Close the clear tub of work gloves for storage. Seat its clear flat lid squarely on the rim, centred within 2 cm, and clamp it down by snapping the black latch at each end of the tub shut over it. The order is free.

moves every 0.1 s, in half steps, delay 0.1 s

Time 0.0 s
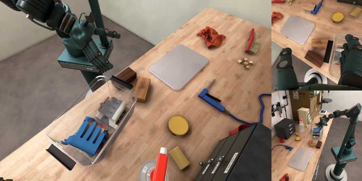C557 R470588351574568496475523406126t500424645i535574647m512574647r488574647l465574647

hold
R513506501497496501500t500503500i500496500m500496500r500496500l500496500
R533514504493492500500t500504500i500495500m500495500r500495500l500495500
R561526508487484501500t500504500
R582534512483478501500t500504500i500496500m500496500r500496500l500496500
R600542512478474500500i500496500m500496500r500496500l500496500
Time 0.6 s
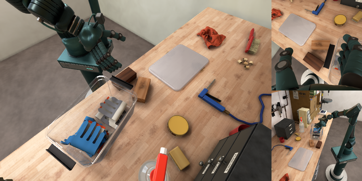C557 R481592353573568499484515402121t500429645i535568647m512568647r488568647l465568647

R605544515477472499500t500503500
R607544514477470499500t500499500i500501500m500501500r500501500l500501500
R609546515477470499500t500507501i500498500m500498500r500498500l500498500
R607546514477472499500t500500499i500500499m500500499r500500499l500500499
R608546517476472501500t500501500i500500499m500500499r500500499l500500499
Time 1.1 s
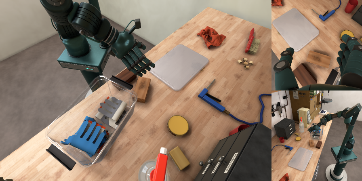C557 R508604356573568504509495401113t500433646i535564647m512564647r488564647l465564647

R607544514477472499500t500508502i500497501m500497501r500497501l500497501
R607544514477470499500t500500499i500501500m500501500r500501500l500501500
R609546515477470499500
R609544515475472498500i500501500m500501500r500501500l500501500
R609544515477472499500
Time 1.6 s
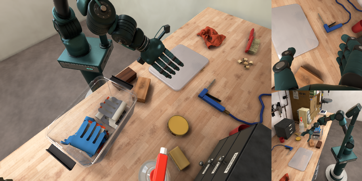C557 R535615360571570508534476409113t500434645i535565647m512565647r488565647l465565647

R607544514477472499500
R607546514477470499500
R609546515477470499500
R607546514477472499500
R606544516477472499500
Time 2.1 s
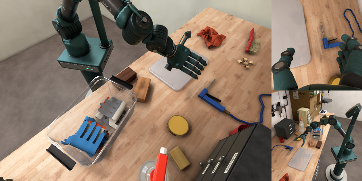C557 R562627363568572512555459427114t500433644i535565647m512565647r488565647l465565647

R609544515475472498500
R609544515475472498500
R606544516477472499500
R603544514478472500500
R588536511481476500500
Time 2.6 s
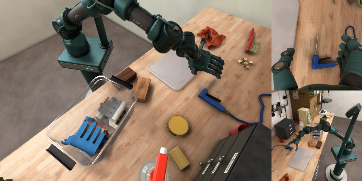C557 R591639367564576514572447456114t500433644i535565647m512565647r488565647l465565647

R567528510485482497500
R542514505489490498500
hold
hold
R498500499
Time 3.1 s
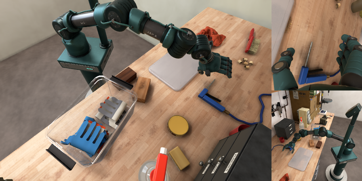C557 R598642368564576513575444464114t500433644i535565647m512565647r488565647l465565647

hold
R500504500
R500516500
R500532500
R498544503
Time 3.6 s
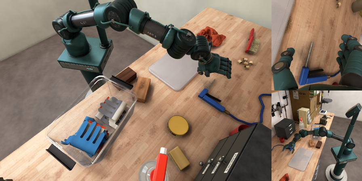C557 R598645368564576513574444463114t500433644i535565647m512565647r488565647l465565647

R496542509
R492528523
R486512536
R484500544
R481504547
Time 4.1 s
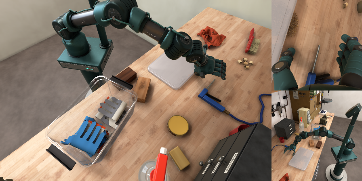C557 R595651376564576513574444463113t500434644i535565647m512565647r488565647l465565647

R484500547
R482500546
R482500546
R484500547
R484500544
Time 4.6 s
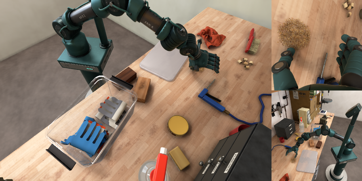C557 R591651387564576513574444463113t500433644i535565647m512565647r488565647l465565647

R484500547
R484500547
R484500544
R482500546
R484500547
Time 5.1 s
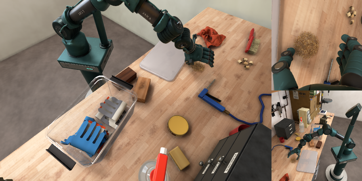C557 R587651399564576513574444463113t500433644i535565647m512565647r488565647l465565647

R484500547
R484500544
R482500546
R482500546
R484500547
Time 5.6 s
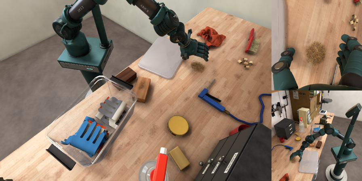C557 R583651409564576513574444463113t500433644i535565647m512565647r488565647l465565647

R484500544
R486502541
R489500531
R494500517
R497500508
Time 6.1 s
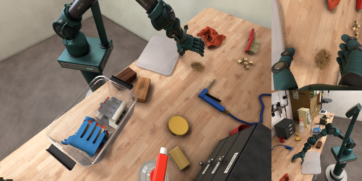C557 R580651418564576513574444463113t500433644i535565647m512565647r488565647l465565647

hold
hold
R500498500500498500500
R496482502500492500500
R487464509500486500500
R460458517499480502500
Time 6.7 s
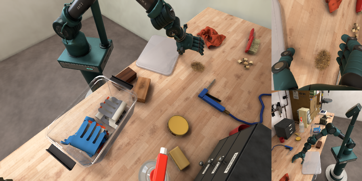C557 R579646419563576517577444468113t500433644i535565647m512565647r488565647l465565647

R429466528498474503500
R406480532497472505500
R396490536496474507500
R392496538495474508500
R391500540493476507500
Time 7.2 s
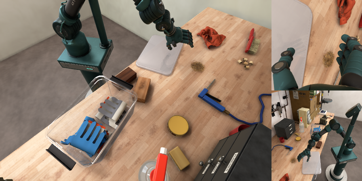C557 R555642428554579527584447488113t500433644i535565647m512565647r488565647l465565647

R387502539491476506500
R389504540490478505500
R390504539487478501500
R391506537487480499500
R388508537485480493500
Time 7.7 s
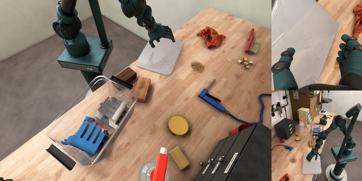C557 R530643437549582528585447507113t500433644i535565647m512565647r488565647l465565647

R396514536486482489500
R413532532489484481500
R437554524489486476500
R465578513491488473500
R484590506496490473500
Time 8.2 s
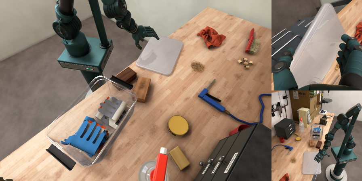C557 R511653444559576527572435524114t500433644i535565647m512565647r488565647l465565647

R499584497498494477500
R509564489498498484500
R515540491
R516522494
R509508497501500498500
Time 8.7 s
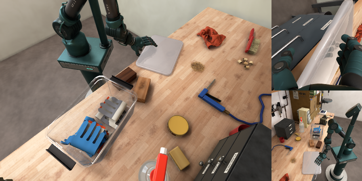C557 R513667443567569527564428527114t500433644i535565647m512565647r488565647l465565647

hold
hold
hold
Rt500511501i500504500m500504500r500504500l500504500
Rt500526504
Rt500532504i500504500m500504500r500504500l500504500
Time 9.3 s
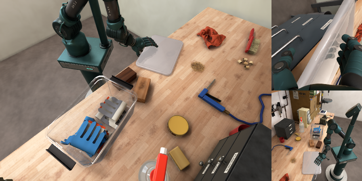C557 R513667443567569528563427527105t500445646i535568647m512568647r488568647l465568647

Rt500532502i500505500m500505500r500505500l500505500
Rt500532499i500505500m500505500r500505500l500505500
Rt500531496i500506499m500506499r500506499l500506499
Rt500530493
Rt500527491
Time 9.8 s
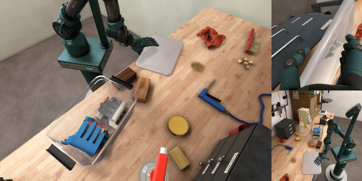C557 R513667443567569528563427527076t500482646i535576646m512576646r488576646l465576646

Rt500520492
Rt500514493
Rt500509495
hold
Rt500503498
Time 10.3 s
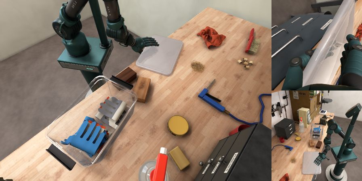C557 R513667443567569528563427527056t500502638i535576646m512576646r488576646l465576646

R502490501502502504500t500476507i500494501m500494501r500494501l500494501
R503470499506506509500t500476507i500491501m500491501r500491501l500491501
R506444499511512516500i500489500m500489500r500489500l500489500
R509422497515518521500i500489500m500489500r500489500l500489500
R515412495516522527500i500490500m500490500r500490500l500490500
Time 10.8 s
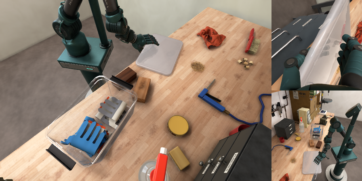C557 R515656442561574528573434514063t500480644i535562647m512562647r488562647l465562647

R523410491519522529500i500490500m500490500r500490500l500490500
R529414488520522532500i500489500m500489500r500489500l500489500
R534420484521520530500i500489500m500489500r500489500l500489500
R537426483520518532500i500489500m500489500r500489500l500489500
R540432483518520531500i500489500m500489500r500489500l500489500
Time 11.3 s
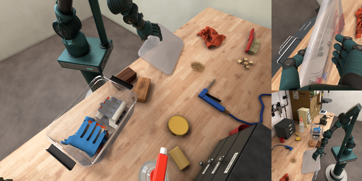C557 R521637439548582532587452492052t500478645i535548647m512548647r488548647l465548647

R545434481515524529500i500489500m500489500r500489500l500489500
R551438480510528525500i500489500m500489500r500489500l500489500
R558440476505530518500i500488500m500488500r500488500l500488500
R567444474499530509500i500488500m500488500r500488500l500488500
R565450473496526502500i500488500m500488500r500488500l500488500
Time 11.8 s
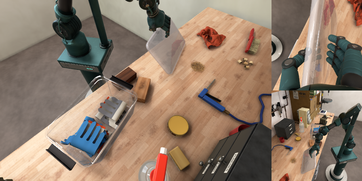C557 R534622433539588528590470468035t500478645i535531647m512531647r488531647l465531647

R556462479495518497500t500502500i500496500m500496500r500496500l500496500
R537476483496510495500t500508497i500500499m500500499r500500499l500500499
R517490492t500515495i500500499m500500499r500500499l500500499
Rt500516493i500498498m500498498r500498498l500498498
Rt500512495
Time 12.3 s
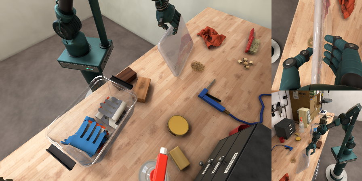C557 R543616430543588522586468461021t500486642i535525646m512525646r488526646l465527646

Rt500509497i500496499m500496499r500495499l500493498
Rt500510497i500496500m500495500r500493499l500491499
Rt500519491i500492499m500490498r500489498l500486497
R502502501t500524486i500491498m500489497r500487497l500485496
R502504501t500525486i500492498m500488497r500486497l500484496
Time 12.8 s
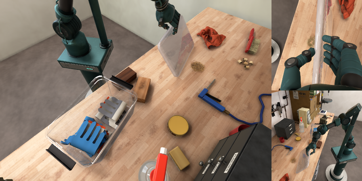C557 R543616430543588522586467462017t500489642i535518644m512524646r488525646l465526646

Rt500525485r500485496l500483495
R500504500m500487497l500483496
R502504501
R502506501
hold
hold
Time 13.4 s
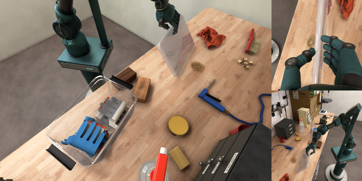C557 R543617430544587521586466462017t500489642i535517644m512523646r488524646l465525646

hold
R509500497503502507500
R518492490505500510500
R530484483509500515500
R535480479511500516500
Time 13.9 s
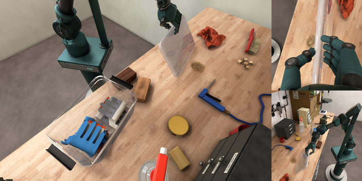C557 R547614428539589524588472461017t500489642i535517644m512523646r488524646l465525646

R541480477511500519500
R544480476511500519500
R545482474511500519500
R542486475511500519500
R535490479509500515500
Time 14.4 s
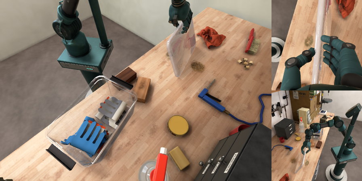C557 R556609423527591531590487459016t500489642i535517644m512523646r488524646l465524646

R524496485507500512500
R513500491
Rt500524486i500494498m500487496l500485495
hold
R498506499501500503500
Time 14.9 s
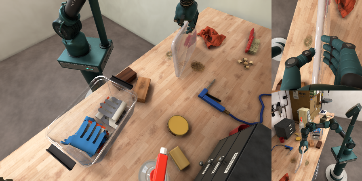C557 R559608421523591533591492459016t500489642i535517644m512523646r488524646l465524646

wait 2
Rt500501500i500512500m500515501r500515501l500515501
Rt500501500i500515502m500518502r500518502l500518502
Rt500499500i500516502m500520502r500520502l500520502
Rt500499500i500516500m500517499r500517499l500517499
Ri500513499r500509498l500509498
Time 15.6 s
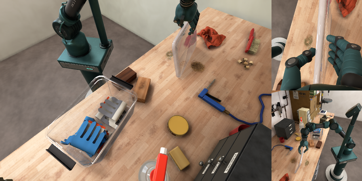C557 R559608421523592533591493458038t500490641i535537646m512545647r488546647l465547648

Ri500513498m500504498r500502498l500502498
Ri500508499m500499499r500498499l500498499
hold
hold
R504506500495504492500t500496503i500494502m500496501r500496501l500496501
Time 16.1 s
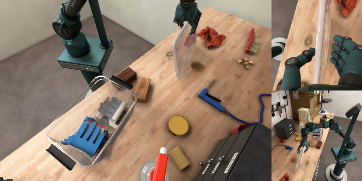C557 R559608421522592533591493458039t500489641i535546645m512546646r488546646l465546646

R507514497491510485500i500490502m500493501r500493501l500493501
R508520495487512480500i500488502m500490501r500490501l500490501
R508524491486512481500i500488501m500489500r500489500l500489500
R506520494488508485500i500488500m500488500r500488500l500488500
R505514496492506490500i500488500m500488500r500488500l500488500
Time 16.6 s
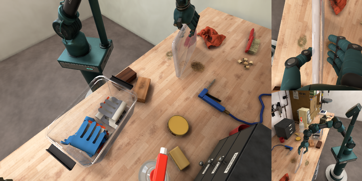C557 R561613420538590522585476453028t500485644i535529647m512532647r488531647l465532647

Ri500488500m500488500r500488500l500488500
R503504499i500488500m500488500r500488500l500488500
Ri500488500m500488500r500488500l500488500
R502504501i500494500m500489500r500493500l500492500
Ri500501499m500494499r500501499l500501499
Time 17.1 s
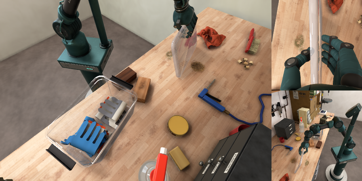C557 R562614419539590521584474452017t500483645i535517647m512517647r488518647l465519648

R502504501t500509497i500498499m500499499r500498499l500497499
R502504501t500520491i500493498m500497498r500494498l500493498
Rt500528485i500488496m500492496r500488496l500488496
Rt500526486m500491496
Rt500524488i500489496m500491497r500489497
hold
Rr500490497
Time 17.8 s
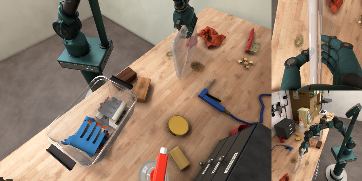C557 R562614420539589521584474452015t500485644i535516647m512517646r488518647l465519647

hold
R496490495500498500500
R489470488499496497500
R480442480497494493500
R471416472495492490500
R461404461493492488500
R453402451494492487500
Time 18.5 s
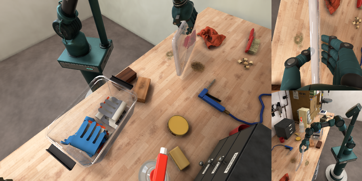C557 R556600414544588520584468457014t500485644i535517647m512518647r488518647l465519647

R449412443496492488500
R443422437496492488500
R434434432496492488500
R429444429496494488500
R424456423496494488500
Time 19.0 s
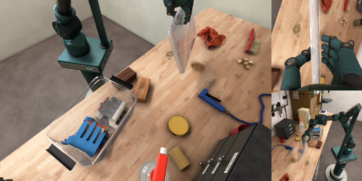C557 R541581398552583520583457464014t500485644i535517647m512518647r488518647l465519647

R419468422496496488500
R417478423496498488500
R414486423496500488500
R411494424494500487500
R408498424494500487500
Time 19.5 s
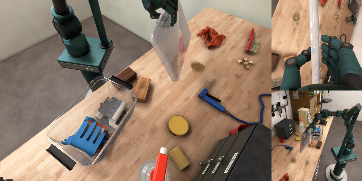C557 R523576381560578518579448467014t500486644i535517647m512518647r488518647l465519647

R407502426493502488500
R409506427493504488500
R409508430493504488500t500522489i500488495r500489496l500490497
R407512431494504487500
R407512431493504488500
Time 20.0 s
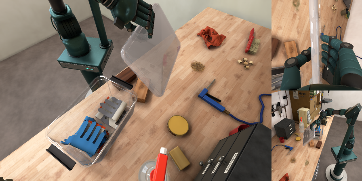C557 R497577361569571512571436469014t500486644i535517647m512518647r488518647l465519647

R405514430491504487500
R407516431491504487500
R406518432491506487500
R407520433493506488500
R406520432494506487500
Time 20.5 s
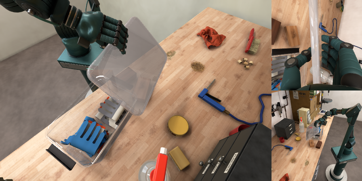C557 R476580346576564505563428471014t500486644i535517647m512518647r488518647l465519647

R407522431494506487500
R406520432491506487500
R406522432491506487500
R407522433491506487500
R407524433491506487500
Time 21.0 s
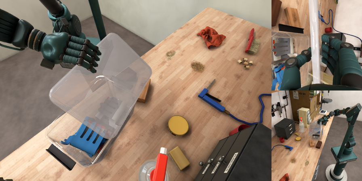C557 R452585329583555497553420472014t500486644i535517647m512518647r488518647l465519647

R410526437493506488500
R420532454495504490500i500487495r500488495l500489496
R435538472495502492500
R450544492
R468546506
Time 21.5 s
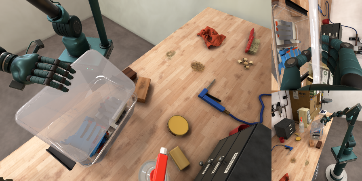C557 R432593318587548492545414475014t500486644i535517647m512518647r488518647l465519647

R478544512
R481542511
R485536509
R490528505500500500500
R495518504
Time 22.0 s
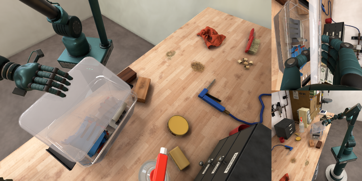C557 R427604320588547491544414475014t500485644i535516646m512517646r488518646l465519647

Rt500524488
hold
hold
Rt500503499i500509500m500510500r500509500l500510500
Rt500501500i500513501m500513501r500513501l500514501
Rt500499500i500513501m500514501r500514501l500515501
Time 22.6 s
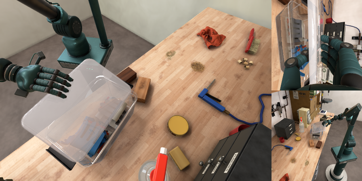C557 R427605320588547491544414475020t500485644i535522646m512523646r488524646l465525647

R500500500t500499500i500514500m500514500r500514500l500515500
Ri500514499m500514499r500514499l500513499
Ri500512499m500509499r500510499l500507499
Ri500507500r500505500l500502500
Rt500501500m500501500r500501500
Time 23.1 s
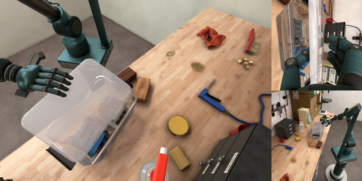C557 R427605320588547491544414475038t500484645i535540646m512540646r488541646l465541647

hold
hold
R497508501498500499500
R495518504496498500500i500499500
R491532506491496499500
R490540508488494500500
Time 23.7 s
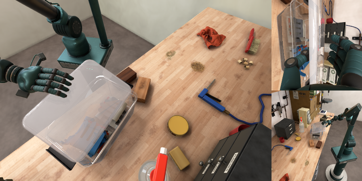C557 R426608321588547491544413478039t500484645i535540646m512540646r488541646l465540647

R490550508486492500500
R492554509486492500500
R494556506486492500500
R495552504487494501500
R496542502490494501500
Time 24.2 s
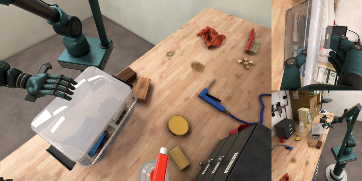C557 R424622323588546491545411493039t500484645i535540646m512540646r488541646l465540647

R499530502493496500500
R500524500
R496522502
R482518510
R466510519i500501500m500501500
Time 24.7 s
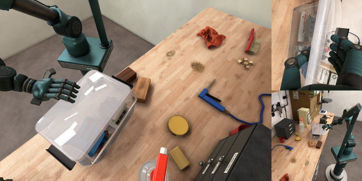C557 R422628323589545491545411496038t500484645i535540646m512540646r488541646l465540647

R453500529
R447490530l500500499
R459468516
R481452497
R501462487
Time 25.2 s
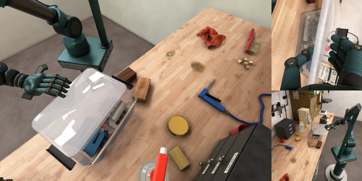C557 R413622328589545491545411496039t500484645i535541646m512541646r488541646l465540646

R516484486
R527498484
R534500481
R537500479
R536500481
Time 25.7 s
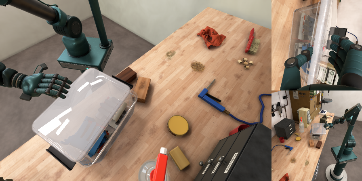C557 R419620323589546491545411496039t500484645i535541646m512541646r488541646l465541646

R530500483
R523500486
hold
hold
hold
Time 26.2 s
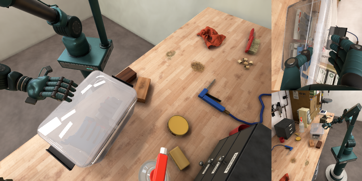C557 R424621321589545491545411496039t500484645i535541646m512541646r488541646l465541646

R500498500
hold
R500504500
R499516502
R496524502
R495524504
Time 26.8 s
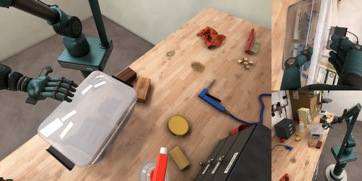C557 R424623321589545491545411495039t500484645i535541646m512541646r488541646l465541646

R488520507
R478512512
R469500518
R465488521
R473478516
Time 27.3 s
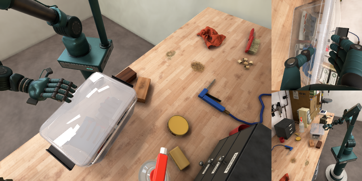C557 R419625324589545491545411496038t500484645i535541646m512541646r488541646l465541646

R486470507
R503470499
R515482491
R525494487
R527500484
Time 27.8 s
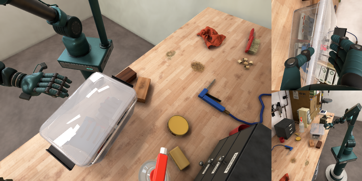C557 R418619324589546491545411495038t500484645i535541646m512541646r488541646l465541646

R527500484
R527500484
R519500489
R510502495
hold
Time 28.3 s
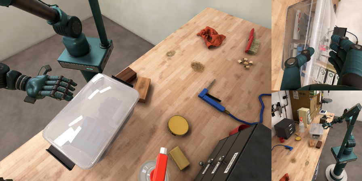C557 R424620321589545491545411496038t500484645i535541646m512541646r488541646l465541646

hold
hold
R481500481496500502500t500483499i500489500m500489500r500489500l500490500
R464502460492500505500t500480499i500493500m500493500r500493500l500493500
R451504433487498509500t500478500i500498500m500498500r500498500l500498500
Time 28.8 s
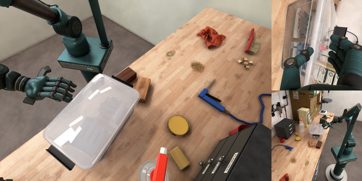C557 R419620316588547490547412498043t500473644i535534647m512534646r488534646l465534646

R448506414484496511500t500481500i500506500m500506500r500506500l500506500
R446508399480496513500t500483500i500510500m500510500r500510500l500510500
R450508397478498512500t500485500i500511500m500511500r500511500l500511500
R460508396478498512500t500485500i500512500m500512500r500512500l500512500
R473508397477496509500t500486500i500512500m500512500r500512500l500512500
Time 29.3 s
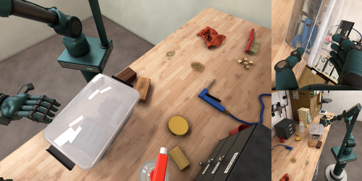C557 R408622293583553485555418513075t500454645i535547647m512546647r488546646l465546647

R504508405478496508500t500488500i500509500m500510500r500510500l500510500
R534506417480498506500i500506500m500506500r500506500l500506500
R554502442483498504500
R553500465t500497499
R533500486
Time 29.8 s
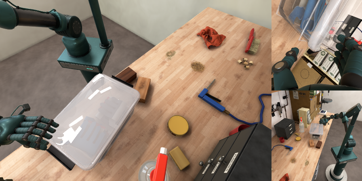C557 R414623276581555480558423527094t500443645i535556647m512556647r488556647l465556647

R515500495
hold
Rt500499500
hold
R507500497
R521502490
R533502486498500503500
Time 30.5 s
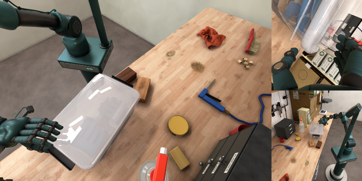C557 R418623274581554479558423526096t500442644i535556647m512556647r488556647l465556647

R536498485497498508500
R533488490496496517500
R523482493497494527500
R519476500496492536500
R513478501496492540500
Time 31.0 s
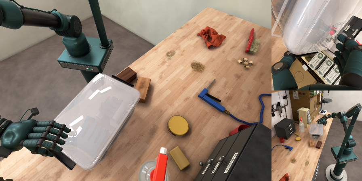C557 R425621272572567481569435531097t500441644i535556647m512556647r488556647l465556647

R514482504496492540500
R515488507496492540500t500501500
R514494511495492537500
R516498512495492537500
R511504512497492534500
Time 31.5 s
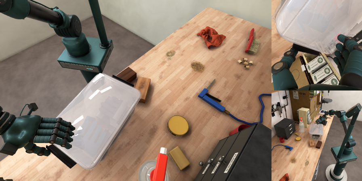C557 R428619274548586482584461539096t500441644i535556647m512556647r488556647l465556647

R511506512498494529500
R508504510496496521500
R506502506498498511500
Ri500498500
Ri500497500
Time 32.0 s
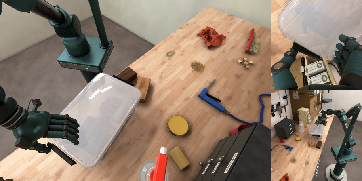C557 R429619276535592483587474542096t500442644i535559646m512556647r488556647l465556647

Ri500496500
Ri500495501
Rt500510500
hold
hold
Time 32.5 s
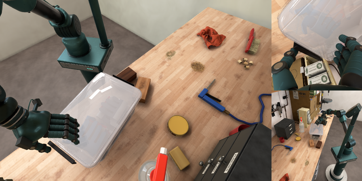C557 R429619276535592483587474542091t500447644i535558646m512556647r488556647l465556647

hold
Rt500510499
Rt500512499
Rt500513498
R501504498t500514497
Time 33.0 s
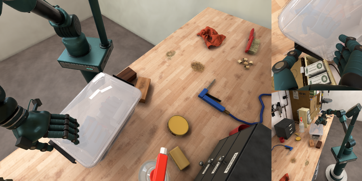C557 R429619276535592483587474542084t500454644i535559646m512556647r488556647l465556647

Rt500513497
hold
Rt500505500
Rt500499502
Rt500492503
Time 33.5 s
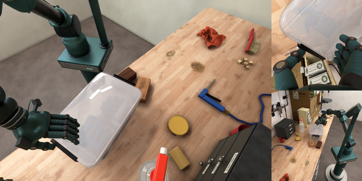C557 R429619276535592483587474542078t500460643i535560646m512556647r488556647l465556647

R501500498i500496501
R501484498499506502500t500499500i500499500
R506464499499512502500t500504498i500501500
R516452508500522500500t500501499i500504500m500502500r500502500l500502500
R529458518501532498500t500491500i500506500m500506500r500506500l500506500
R542472534501538498500t500484501i500507500m500508500r500508500l500508500
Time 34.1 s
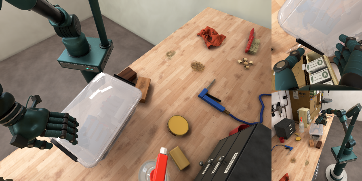C557 R432612277533592479592474529082t500457643i535562646m512558647r488558647l465558647

R549484546501540498500t500485501i500504500m500506500r500505500l500506500
R552490552503540499500t500489500i500501500m500502500l500502500
R550490551502540497500i500498500m500499500r500499500l500499500
R549490550502540497500t500496500i500497500m500498500r500498500l500498500
R547490552500540496500i500497500m500497500r500497500l500497500
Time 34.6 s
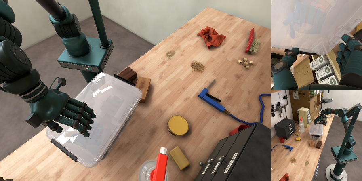C557 R443609287526592471596472499100t500444644i535564646m512563647r488562647l465563647

R547492552500540496500i500497500m500497500r500497500l500497500
R543492551502540494500m500497500r500497500l500497500
R541494550502540494500i500497500m500497500r500497500l500497500
R543494551500540493500i500497500m500497500r500497500l500497500
R540496552498538492500i500497500m500497500l500497500
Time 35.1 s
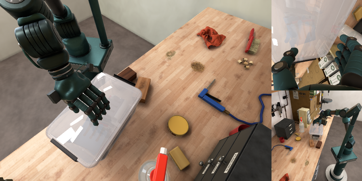C557 R454607300519591464588468466099t500442644i535560646m512558647r488558647l465558647

R539494554498538492500i500497500
R536498554498540492500i500497500r500499500
R538498555495540492500
R535500556495540492500
R535500556495540492500
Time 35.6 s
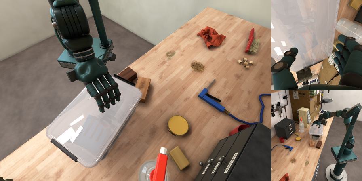C557 R464606314511589455567460437097t500442644i535556646m512556647r488556647l465556647

R532502554497540493500
R531502555497538493500
R531504555498540496500
R531506555499540497500
R530508553500540500500
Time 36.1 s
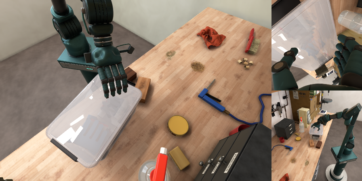C557 R471606327500587451543456421097t500442644i535556646m512556647r488556647l465556647

R527508551499540502500
R524510551494538501500
R523514550487536499500
R515526547479532499500
R511540543474530495500
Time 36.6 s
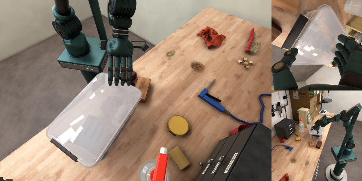C557 R477609339484584448515450414096t500442644i535556646m512556647r488556647l465556647

R503554533473528494500
R496562521473526494500
R492558509478522498500
R490546501482518498500
R495524497
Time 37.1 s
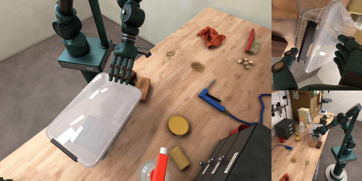C557 R477623345474572435494432427096t500442644i535556646m512556647r488556647l465556647

hold
R500500500
hold
hold
R495500490
R489500481502500501500
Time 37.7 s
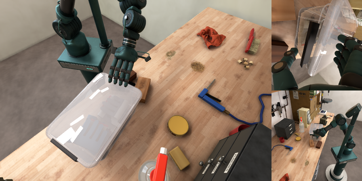C557 R476624344473571435493431428096t500442644i535556646m512556647r488556647l465556647

R490494479513500499500
R496488483525500497500
R497482486533500497500
R499482487535500497500
R499484487535500497500
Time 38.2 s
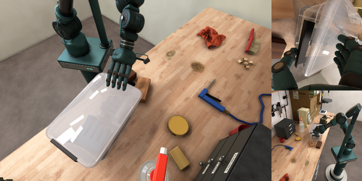C557 R475622341474581448492444417097t500441644i535556646m512556647r488556647l465556647

R498486484535500497500
R498490484535500497500
R495494482533500497500
R494500484528500497500
R494504487521500497500
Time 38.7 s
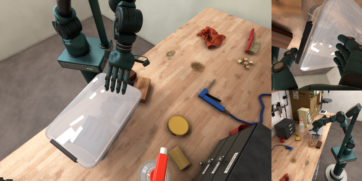C557 R474620337476594476491473404097t500441644i535556646m512556647r488556647l465556647

R497504491
R498504496504500500500i500499501
hold
hold
hold
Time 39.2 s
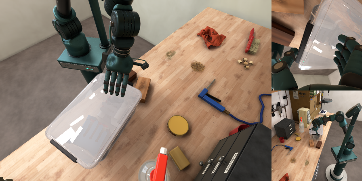C557 R473619336478595480490477403097t500441644i535557646m512556647r488556647l465556647

Rt500509500i500498501
hold
hold
Rt500505500
Rt500510499
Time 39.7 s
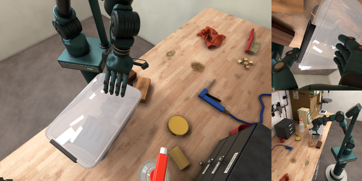C557 R473619336478595480490477403091t500448644i535558646m512556647r488556647l465556647

Rt500513498
Rt500514498
Rt500514498
Rt500513498
Rt500510499
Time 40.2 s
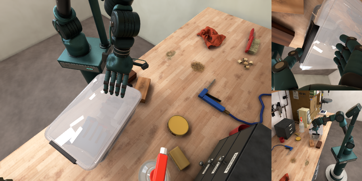C557 R473620336477595480490477403080t500459643i535561646m512556647r488556647l465556647

R500502500t500504500
Rt500497501
Rt500491502
R499492502t500496501i500497501
R498476503503498499500t500502499i500501500
R492452509503494499500t500502499m500501500r500501500l500501500
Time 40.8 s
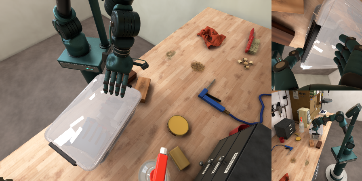C557 R473618336477596481491478403082t500456644i535559647m512556647r488556647l465556647

R485430516502488501500t500492501i500503500m500502500r500502500l500502500
R478418526502482501500t500487501i500501500r500501500
R474416533500478500500t500487501i500499500m500500499r500499500l500500499
R473426530502480501500t500490500i500497500m500499500l500498500
R479444525503484502500i500497500
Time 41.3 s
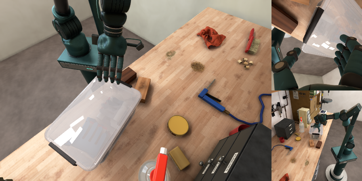C557 R468599342481596478505479402092t500446645i535560646m512557646r488557647l465557646

R487468513503490502500i500497500m500499500l500499500
R493484507t500497500i500497500
hold
hold
hold
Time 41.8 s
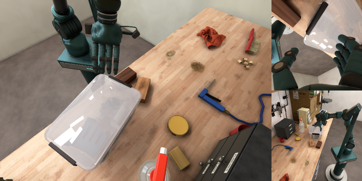C557 R466595344481596479509480402095t500442645i535557646m512556646r488556647l465556646

hold
hold
hold
hold
hold
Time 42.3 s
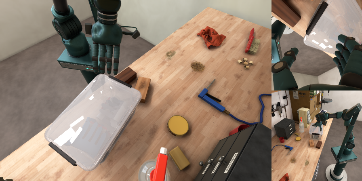C557 R466595344481596479509481402096t500442645i535557646m512556646r488556647l465556646

hold
hold
hold
hold
hold
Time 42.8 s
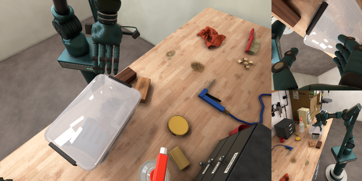C557 R466595344481596479509481402096t500442645i535557646m512556646r488556647l465556646

done
